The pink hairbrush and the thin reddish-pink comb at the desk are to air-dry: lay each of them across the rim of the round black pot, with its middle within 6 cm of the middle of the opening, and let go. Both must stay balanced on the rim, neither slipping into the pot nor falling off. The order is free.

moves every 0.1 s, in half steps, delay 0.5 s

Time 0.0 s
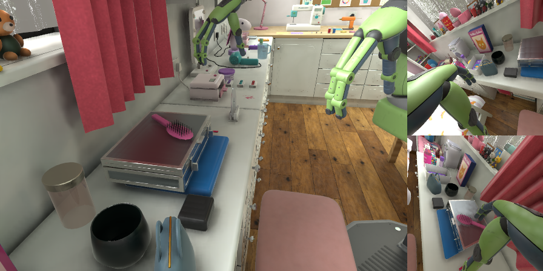C530 R511545440500600500414500449118t515472641i523610644m506610644e614443462 L561541346500600500586500551118t515527641i523390644m506390644e662443322

R504498499 L504498499
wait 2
L502498500
hold
R502496500
hold
R502498500t500503501i500497500m500497500
R501504504500504502500t500508502i500492500m500492500
R498510509498510502500t500510502i500488500m500488500
R491522518499520504500t500509503i500488500m500488500
R486534523499530504500t500511501i500488500m500488500
R481544530499538506500t500510500i500488500m500488500
R478550535497542507500t500506499i500488500m500488500e469506490
R479554539498546509500t500504500i500488500m500488500
R477556539498548509500t500503497i500488500m500488500
R475560541500550508500t500508499i500489500m500489500
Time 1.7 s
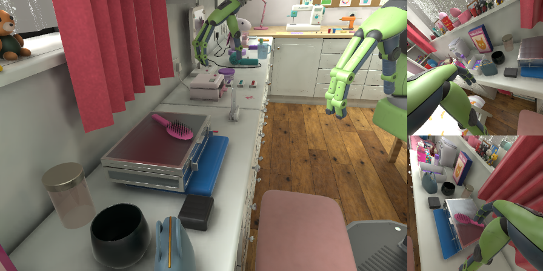C530 R510548442499600500411499455098t515484644i523596644m506596644e613443462 L561541346500600500586500551118t515527641i523390644m506390644e662443322

R475556541502548508500t500508501i500495500m500495500
R477556539502548510500t500512502i500497500m500496500
R477556539502548510500t500512502m500498500
R477556539502548510500t500502501i500497500
R477556539503548507500t500509502i499492498m500496499
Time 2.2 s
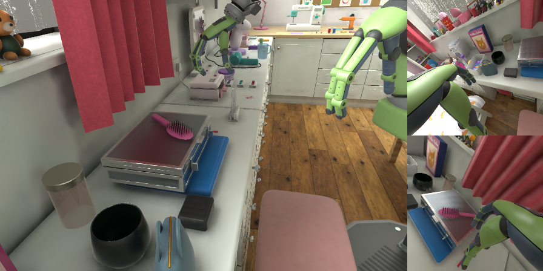C530 R505559449494600499401494484069t515493644i523576644m506577644e607444460 L561541346500600500586500551118t515527641i523390644m506390644e662442322

R477556537503546507500t500504500i500501500m501500500
R476556535504546509500t500502499i500503500m500501500
R477556537504546509500t500500499i500502500m500501500
R477556537506548509500i500501500m500501500
R474556536505548507500
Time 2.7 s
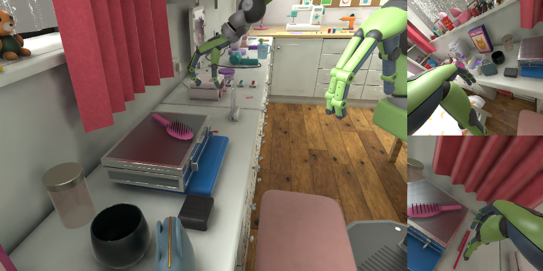C530 R499571458488599502402488519050t515505646i523570644m506571644e596447452 L561541346500600500586500551118t515527641i523390644m506390644e662442322

R476558533505548507500
R476564531505548507500e422576405
R479570529507546507500
R486578521507542505500
R491582514507538505500
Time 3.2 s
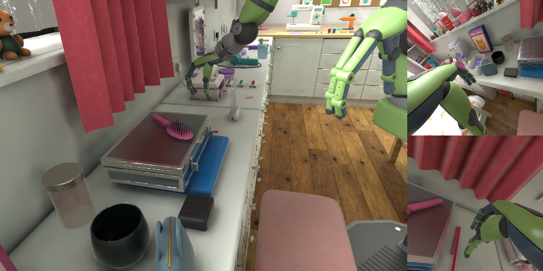C530 R493583466485598508415483549045t515511646i523570643m506571643e581454440 L561541346500600500586500551118t515527641i523390644m506390644e662442322

R497582507505532505500
R498578502505528503500e452580462
R502568500504520501500e462566481
R502556498502514502500
R504544497502508502500
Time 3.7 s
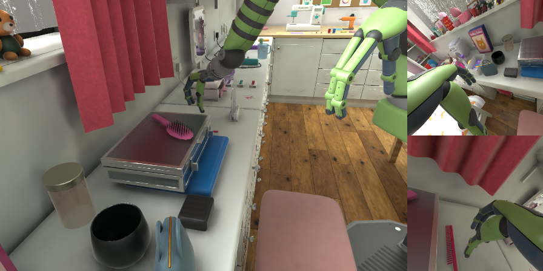C530 R488598472485597517436478574045t515511646i523571643m507571643e566470422 L561542346500600500586500551118t515527641i523390644m506390644e662443322

R502532498
R504520499
R504510499
Rt500499500
hold
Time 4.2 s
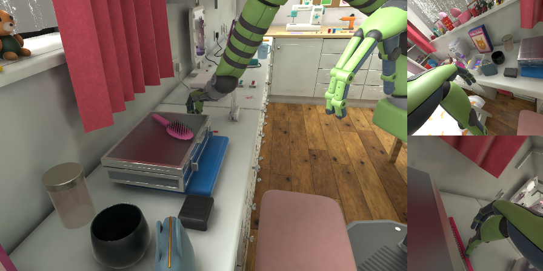C530 R488613473487597522449475582045t515511646i523571643m507571643e556485414 L561541346500600500586500551118t515527641i523390644m506390644e662442322

hold
R516506497t500498500
R531504492
R552504484
R567504477t499496499
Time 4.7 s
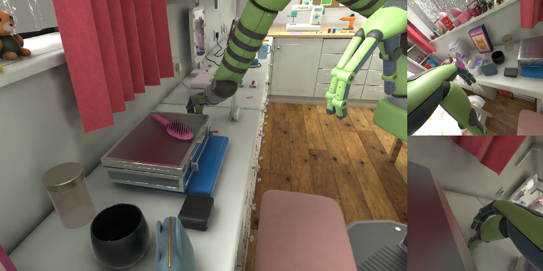C530 R488615473487597522451475583044t515512646i523571643m507571643e554488414 L561541346500600500586500551118t515527641i523390644m506390644e662442322

R576504473t498495499
R580504472
R580504472t498495499
R580504472t498495499
R580504472t498494499
R582504472
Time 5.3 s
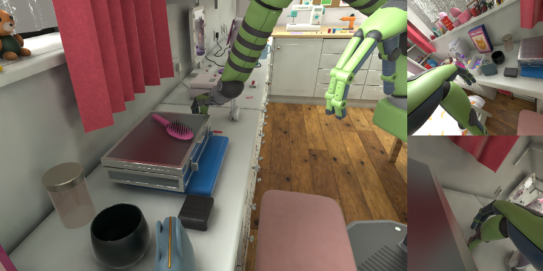C530 R494615471486597522451474583043t516513647i523571643m507571643e556485413 L561542346500600500586500551118t515527641i523390644m506390644e662443322

R582504472
R582506472t499495499
R580506472
R578506473
R569504476
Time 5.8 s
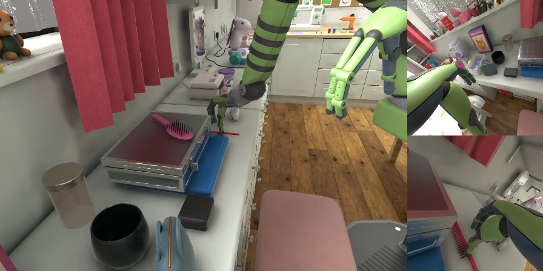C530 R509615466486597522451474583044t515512646i523571643m507571643e560480411 L561541346500600500586500551118t515527641i523390644m506390644e662443322

R557504481
R538506486
hold
hold
hold
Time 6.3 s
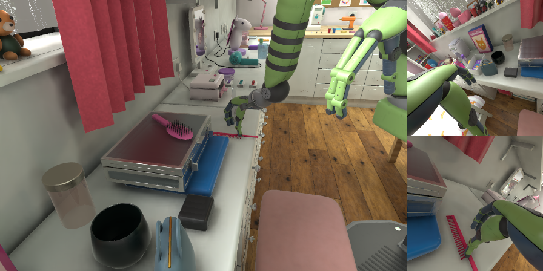C530 R525615460486597522451474583046t515510646i523571643m507571643e563477409 L561541346500600500586500551118t515527641i523390644m506390644e662443322

R506504499
hold
R506498499
R506486499502502500500
R509478496502510500500
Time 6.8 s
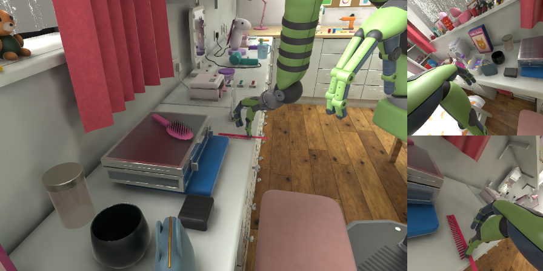C530 R531615458486597522451474583046t515510646i523571643m507571643e564476408 L561541346500600500586500551118t515527641i523390644m506390644e662443322

R515476491502520502500
R521482484502530502500t501501500 L504498499
R525492481502538502500t501502500
R528498478502544502500t501502500
R530502476502546500500t500501500
R532502475504546499500
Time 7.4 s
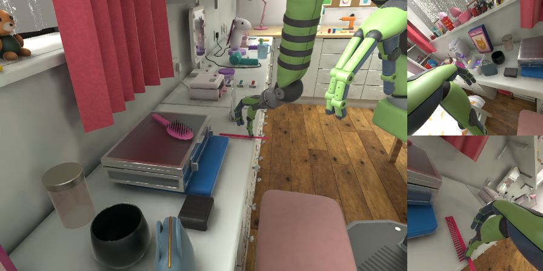C530 R532613458488597523453474584048t514508646i523571643m507571643e565474408 L561541346500600500586500551118t515527641i523390644m506390644e662443322

R530502478504546499500
R530502478504548499500
R530502478502548500500
R528506478502546500500
R527510481502542500500
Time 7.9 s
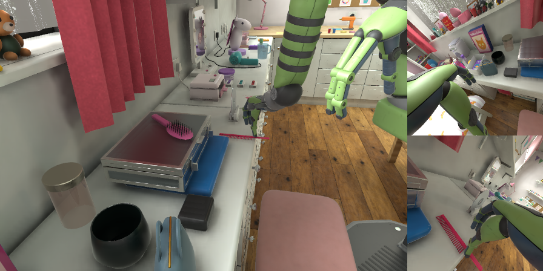C530 R538612454493596527479472594046t515510646i523571643m507571643e567474402 L561541346500600500586500551118t515527641i523390644m506390644e662443322

R523520483502534498500
R516528489502524498500
R511536494500514500500
R506538497500506500500
R504530499
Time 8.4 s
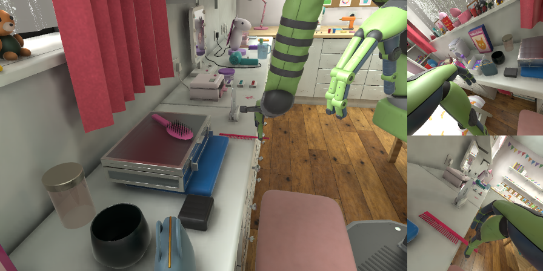C530 R544613450503595530510470595046t515510646i523571643m507571643e566476403 L561541346500600500586500551118t515527641i523390644m506390644e662443322

hold
hold
R502500500
hold
hold
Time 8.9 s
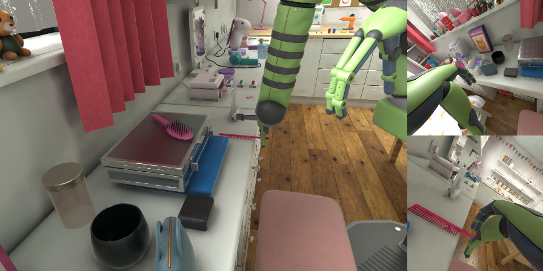C530 R547619448508595530523469592046t515510646i523571643m507571643e561482403 L561541346500600500586500551118t515527641i523390644m506390644e662443322

hold
hold
R504496499
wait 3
Rt500503500i500498500m500498500
Rt500505500i500496500m500495500
R502500500t500505500
Rt500505500i500496500m500495500
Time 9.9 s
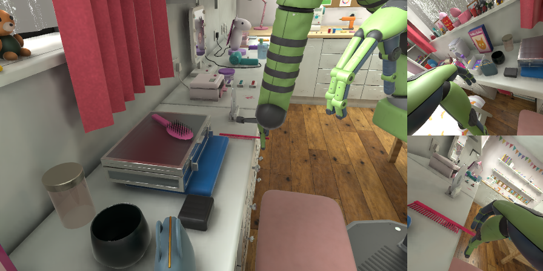C530 R547621448508595530523469592046t515510646i523571643m507571643e560484403 L561541346500600500586500551118t515527641i523390644m506390644e662443322

Rt500505500i500496500m500495500
Rt500505500i500496500m500495500
Rt500501500i500496500m500495500
R502494500t500501500i500501500m500499500
R502482500t500505500i500499499
R502464500t500509501i500497499m499499499e515472505
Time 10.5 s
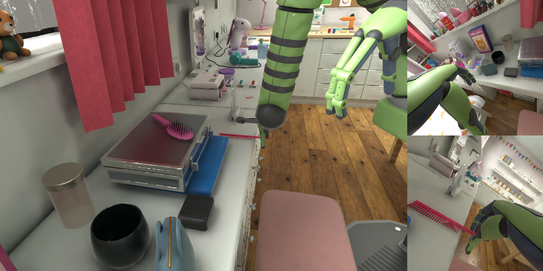C530 R547621448508595530523469592033t515518647i523566643m506565643e560484402 L561541346500600500586500551118t515527641i523390644m506390644e662443322

R502436500t500510500i499494498m499496498e529448515
R502410500e544426528
R502386500t500508500i499493498m500495498e559408543
R502370498e571400553
R494364489500496500500e578402554
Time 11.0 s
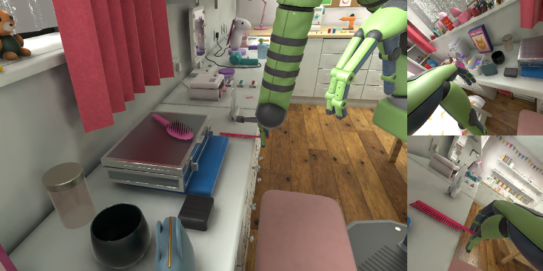C530 R547620448508595530523469592028t515521647i523564643m507563644e560483403 L561542346500600500586500551118t515527641i523390644m506390644e662443322

R483368477500488500500
R465384456500478500500
R447404437502466502500
R431436420502458502500
R424464411502454502500
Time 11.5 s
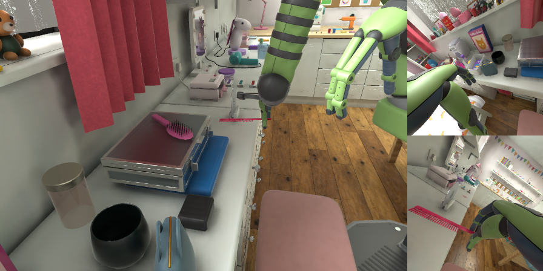C530 R546599448507595530523469592026t515522647i523563643m506563644e570468409 L561542346500600500586500551118t515527641i523390644m506390644e662442322

R421484407500452502500
R419496406500452502500
R419502406498450502500
R419504406498450502500
R421504407498450502500e496520456
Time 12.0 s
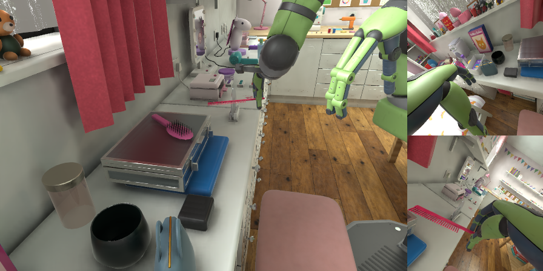C530 R537579437501595531505469595026t515522647i523563643m506563644e583454416 L561541346500600500586500551118t515527641i523390644m506390644e662442322

R421504407498450502500
R421504407499450504500
R419504408499450504500
R419504410498450502500
R419504410498450502500
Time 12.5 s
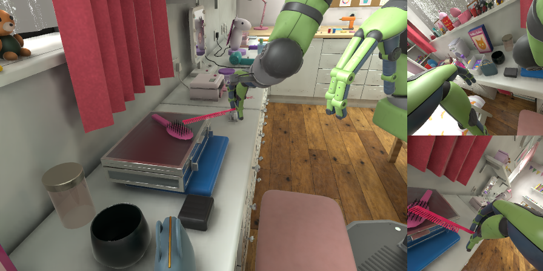C530 R519579418490595529472469591026t515522647i523563643m506563644e582457408 L561542346500600500586500551118t515527641i523390644m506390644e662442322

R419504410498452502500
R417504410496452503500
R417504410496450503500
R418502412496450503500
R417504410496450503500
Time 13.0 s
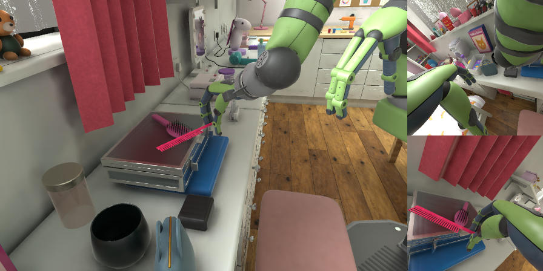C530 R501580398480595524442469576026t515522647i523563643m506563644e581461400 L561541346500600500586500551118t515527641i523390644m506390644e662443322

R417504410496450503500e474536481
R418506412496450503500
R420508414498452502500
R429526426498458500500
R441546440498466500500
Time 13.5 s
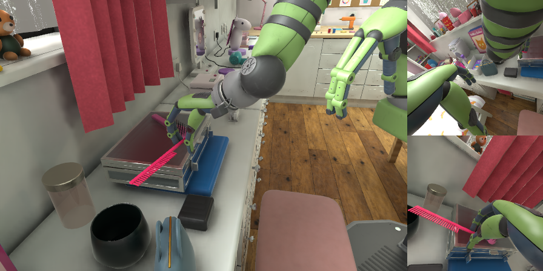C530 R483581379472595514420469552026t515522647i523563643m506563644e576467396 L561541346500600500586500551118t515527641i523390644m506390644e662443322

R464556462496478501500
R482552481496488503500
R495532495
R500516500
hold
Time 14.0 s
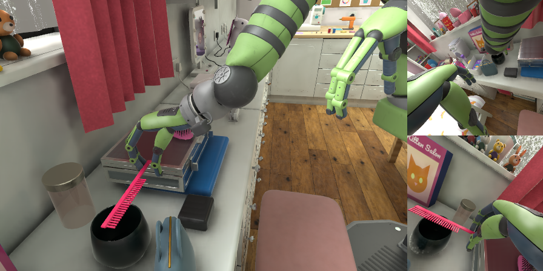C530 R466584361469595504408469523026t515522647i523563643m506563644e570475393 L561541346500600500586500551118t515527641i523390644m506390644e662442322

hold
hold
R502506500
R500516500
R500526500
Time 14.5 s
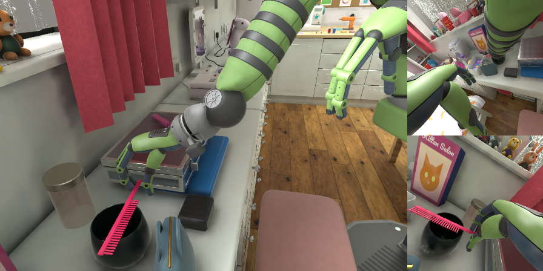C530 R463593357469595500406469517026t515522647i523563643m506563644e566483390 L561541346500600500586500551118t515527641i523390644m506390644e662442322

R500530500
R502528500
R500522502
hold
R502506502
hold
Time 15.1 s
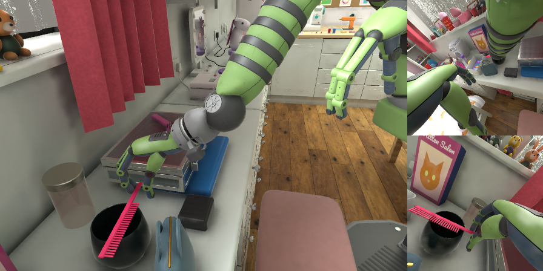C530 R462595357468595500406469517026t515522647i523563643m506563644e565485389 L561541346500600500586500551118t515527641i523390644m506390644e662442322

hold
hold
Rt501506500i499496499m500496499
R502500500t500502500i500499500m500499500
Rt500499500i500501500m500501500
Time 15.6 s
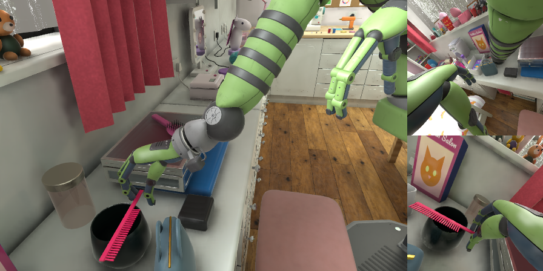C530 R462600357468595500406469517026t515522647i523563643m506563644e564488389 L561541346500600500586500551118t515527641i523390644m506390644e662442322

Rt500499500i500501500m500501500
Rt500498500i500502499m500502499
R502494502t500498500i500502500m500502500
R503482504500496498500t500492500i500505500m500505500
R504464509498492498500t500487499i500511500m500510500
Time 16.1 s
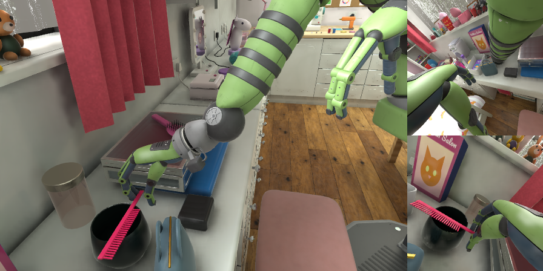C530 R462600357468595500406469517027t515522647i522564644m506563644e564488388 L561541346500600500586500551118t515527641i523390644m506390644e662442322

R505438524495482495500t500484498i500515500m500514499
R508420543491474494500t500483498i500517501m500516500
R512416571488464488500t500482497i500517500m500517500
R516426593485460487500t500486498
R518446604487460484500i500505500 L505498495
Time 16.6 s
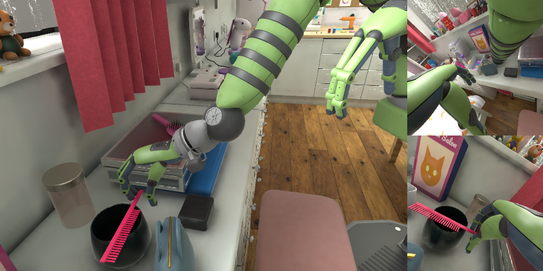C530 R462600357469595500406469516035t515517647i523568643m506567644e564488389 L561542346500600500586500551118t515527641i523390644m506390644e662442322

R521462606489462486500 L510498488
R520470602489462486500i500499500 L514498479
R520474602489462486500 L520498468
R518474602489464486500 L525498461
R517474611491462485500 L533498449
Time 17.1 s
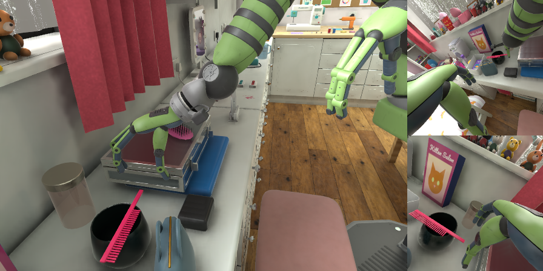C530 R464586366475596489403475500085t515492644i523592644m506591644e565474407 L561541346500600500586500551118t515527641i523390644m506390644e662442322

R519470619491458483500 L539498437
R521470626490454482500e514534626 L545500428
R519468629490454482500e511534600 L547500426
R519486619492456481500e500542573 L545500430
R516510605495460483500 L540498435
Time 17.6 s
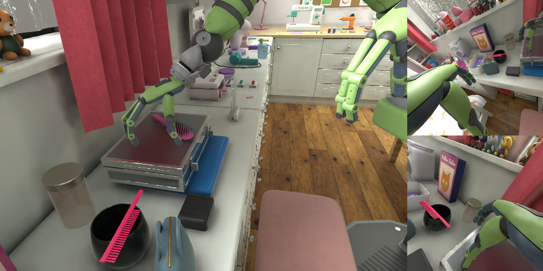C530 R468580387489597477404484475089t515489643i523592644m506593644e564471442 L564541342500600500586500551118t515527641i523390644m506390644e665441319

R513532577495470487500 L533498449
R510540549496480491500 L525498461
R507530523 L518498476
R504516509
hold
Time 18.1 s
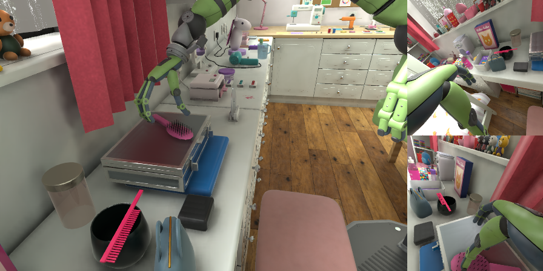C530 R473575411509596472415493448089t515489643i523592644m506593644e567477467 L572542328500600500586500551118t515527641i523390644m506390644e674439312

hold
hold
hold
hold
L504498497
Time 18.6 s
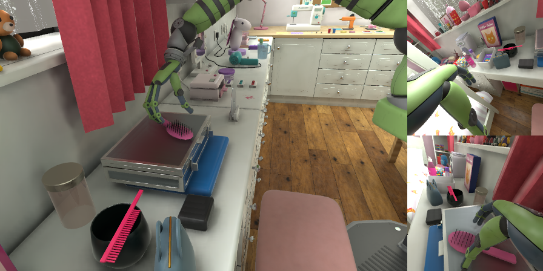C530 R475581422519594472423497437089t515489643i523592644m506593644e564485472 L576541321500600500586500551118t515527641i523390644m506390644e680439309

hold
R504496499
L504498499
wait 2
R504508499 L504498499
R504518501
R504532501
R504536501
R504538499
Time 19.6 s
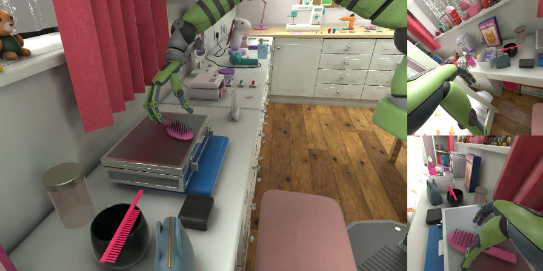C530 R475581422519594472423497437089t515489643i523592644m506593644e564485472 L577541320500600500586500551118t515527641i523390644m506390644e680439309

R504532499
R502520500
hold
hold
hold
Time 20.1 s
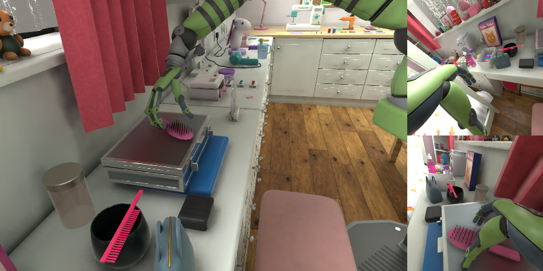C530 R476586422520594472423497437089t515489643i523592644m506593644e563487473 L577541320500600500586500551118t515527641i523390644m506390644e680439309

hold
Rt500504500i500495500m500495500
hold
Ri500495500m500495500
Rt500504501i500495500m500495500
Rt500505501i500495500m500495500
Rt500505501i500495500m500495500
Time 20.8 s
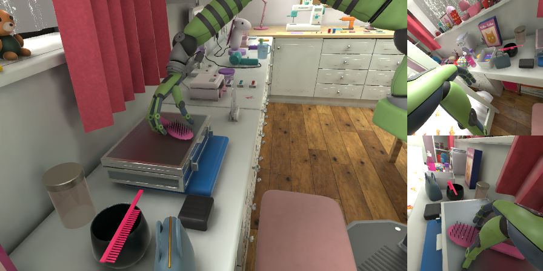C530 R476590422519594472423497437089t515489643i523592644m506593644e562490474 L577541320500600500586500551118t515527641i523390644m506390644e680439309

Rt500505501i500495500m500495500
Rt500501500i501500500m500499500
Rt500508502i500495499m500498499
Rt500518504i499489499m500495499
Rt501525504i499484497m500492498
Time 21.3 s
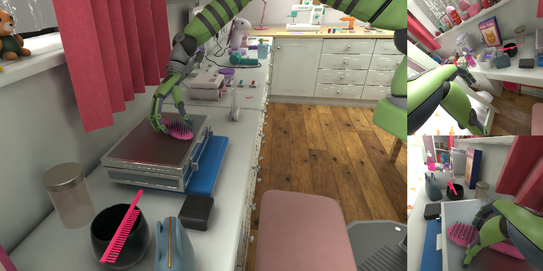C530 R476590422519594472423497437074t515495644i523584644m506584644e562490474 L577541320500600500586500551118t515527641i523390644m506390644e680439309

Rt500521503m500491498
R504492499t500521502i499482497m500489498
R504478497
R499466482500504500500t501520502
R490458457500510500500i498483497
R480462427500518500500
R473474401500526500500
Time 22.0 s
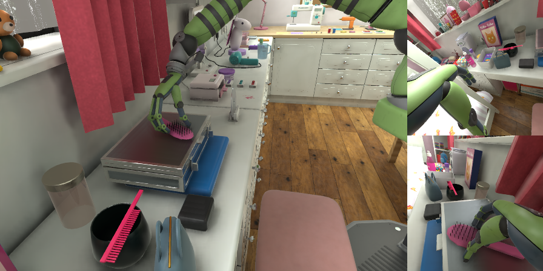C530 R476590422519594472423497437063t515503647i523581644m506582644e562490474 L577541320500600500586500551118t515527641i523390644m506390644e680439309

R469484384500530500500
R468492376500532500500
R465492372500534502500
R465492372502534502500
R465492372502534502500
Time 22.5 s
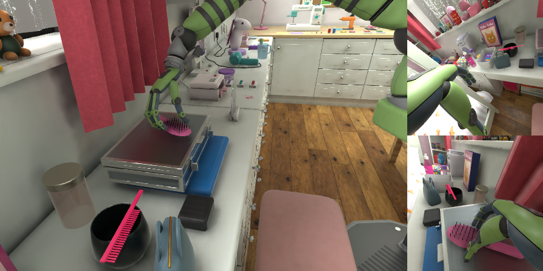C530 R474585417518594471420497440063t514503646i523580644m506581644e562486470 L577541320500600500586500551118t515527641i523390644m506390644e680439309

R465492372502534502500
R465494372500534502500
R465492372500534502500
R465492372500534502500t503520502
R465492372502534502500
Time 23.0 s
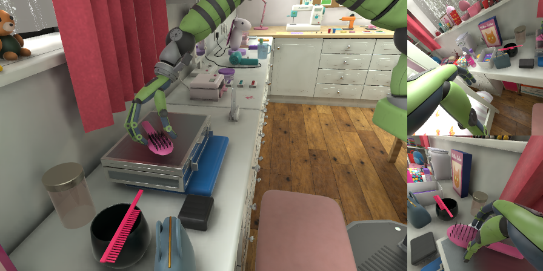C530 R466583392512594467408498460063t514503646i523580644m506581644e558483452 L577541320500600500586500551118t515527641i523390644m506390644e680439309

R465492372503534504500
R465490372503534504500
R468494376501532504500
R470504388500528502500
R479518410500520502500
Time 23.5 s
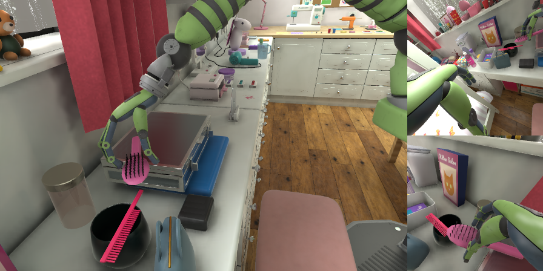C530 R458583366505594465401499483063t514503646i523580644m506581644e556482422 L577541320500600500586500551118t515527641i523390644m506390644e680439309

R487530441
R496528470
R500518490500502502500
R502506498
hold
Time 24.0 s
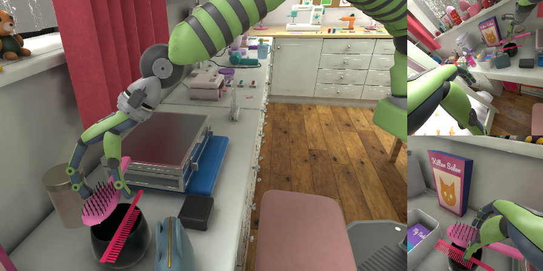C530 R450582341496594466400498506063t515502646i523580644m506581644e561493388 L577541320500600500586500551118t515527641i523390644m506390644e680439309

Rt500520502i499484497m500491498
hold
hold
hold
hold
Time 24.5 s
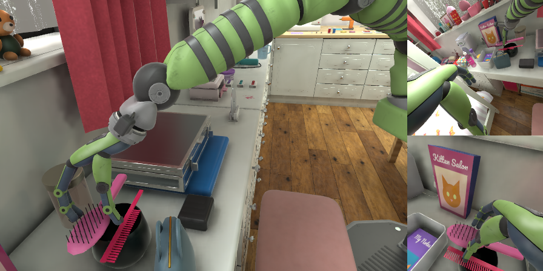C530 R448587333494594466401497511063t515502646i523580644m506581644e562502380 L577541320500600500586500551118t515527641i523390644m506390644e681439309

R501498504
R501498506
hold
hold
Rt502519502
hold
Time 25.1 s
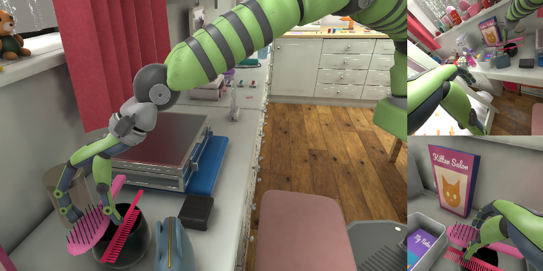C530 R448587333494594466401497511063t514502646i523580644m506581644e562502380 L577541320500600500586500551118t515527641i523390644m506390644e681439309

hold
R496504503499504496500
R493514503501506494500
R489524506500506492500
R489530506498506492500
R493530505
R496526503
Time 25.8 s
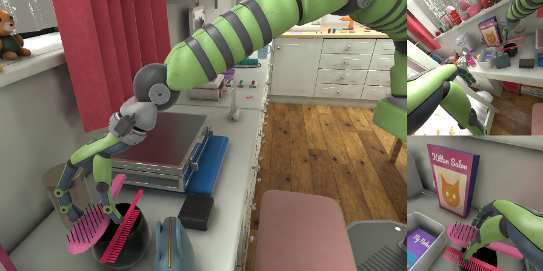C530 R448587334494594466401497511064t515502645i523580644m506581644e562502381 L577541320500600500586500551118t515527641i523390644m506390644e680439309

R502516500
hold
hold
hold
Rt501509502i499492499m500495499
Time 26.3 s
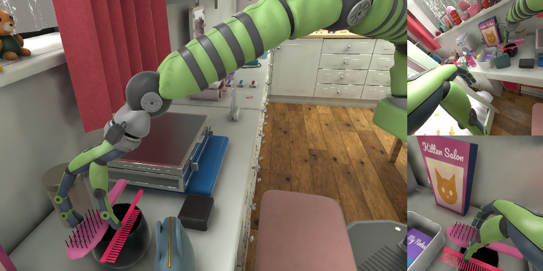C530 R446592334497594466401502515064t515502645i523580644m506581644e559509381 L577541320500600500586500551118t515527641i523390644m506390644e681439309

R502496502t501500500i499500500m500499500
Rt500499500i500501500m500501500
Rt500499500i500502500m500502500
Rt500499500i500502500m500502500
R502494502t500498500i500503500m500503500
R502484502t500492498i500508500m500508500
R505468503t500490498i500509500m500509500
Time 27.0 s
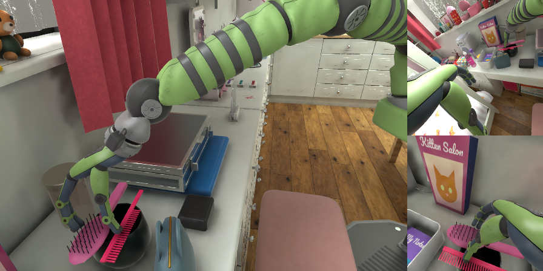C530 R445595334497594466401502515066t515501645i523581644m506581644e559511381 L577541320500600500586500551118t515527641i523390644m506390644e681439309

R511442504m500507499
R520420508
R536402515
R550398525
R563406532
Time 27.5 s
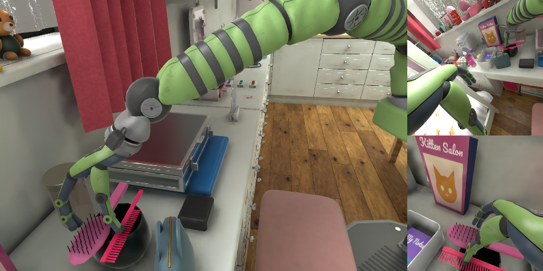C530 R445594334497594466401503515075t515497645i523586644m506587644e559510381 L577541320500600500586500551118t515527641i523390644m506390644e680439309

R574418536
R579430538
R576438536
R563450531
R547462523
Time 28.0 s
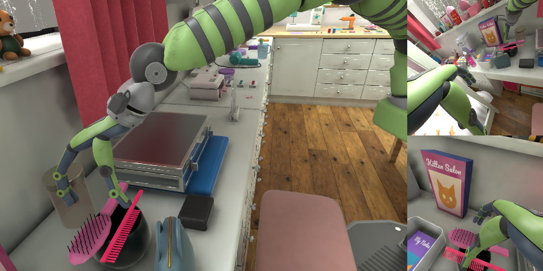C530 R450579337497594465401502515089t515489643i523593644m506593644e564495382 L577541320500600500586500551118t515527641i523390644m506390644e681439309

R527478515
hold
hold
hold
hold
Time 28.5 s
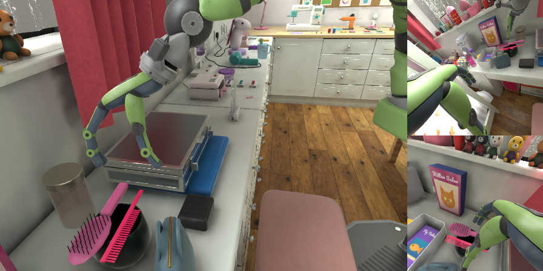C530 R465564344496594465401502515089t515489643i523593644m506593644e576473387 L577541320500600500586500551118t515527641i523390644m506390644e680439309

hold
R504498499
hold
hold
R502496500
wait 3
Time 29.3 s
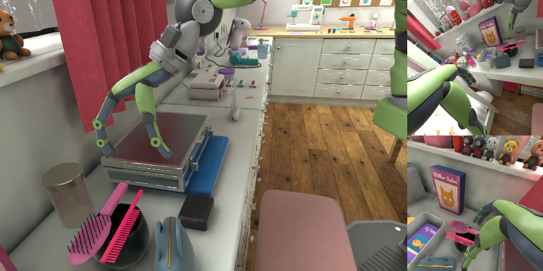C530 R468562346497594466401502515089t515489643i523593644m506593644e579470388 L577541320500600500586500551118t515527641i523390644m506390644e680439309

hold
hold
hold
hold
hold
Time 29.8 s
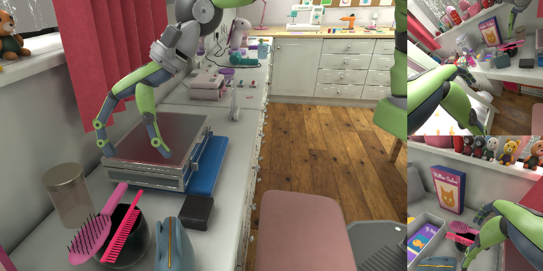C530 R468562345497594466401503515089t515489643i523593644m506593644e579470388 L577541320500600500586500551118t515527641i523390644m506390644e680439309

hold
hold
hold
hold
hold
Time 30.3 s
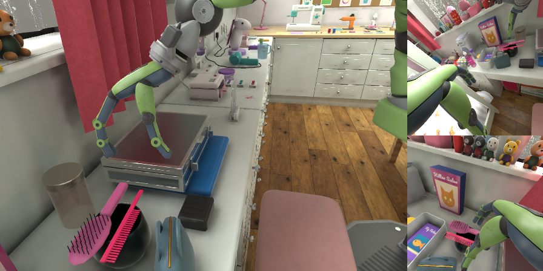C530 R468562345497594466401503515089t515489643i523593644m506593644e579470388 L577541320500600500586500551118t515527641i523390644m506390644e680439309

done
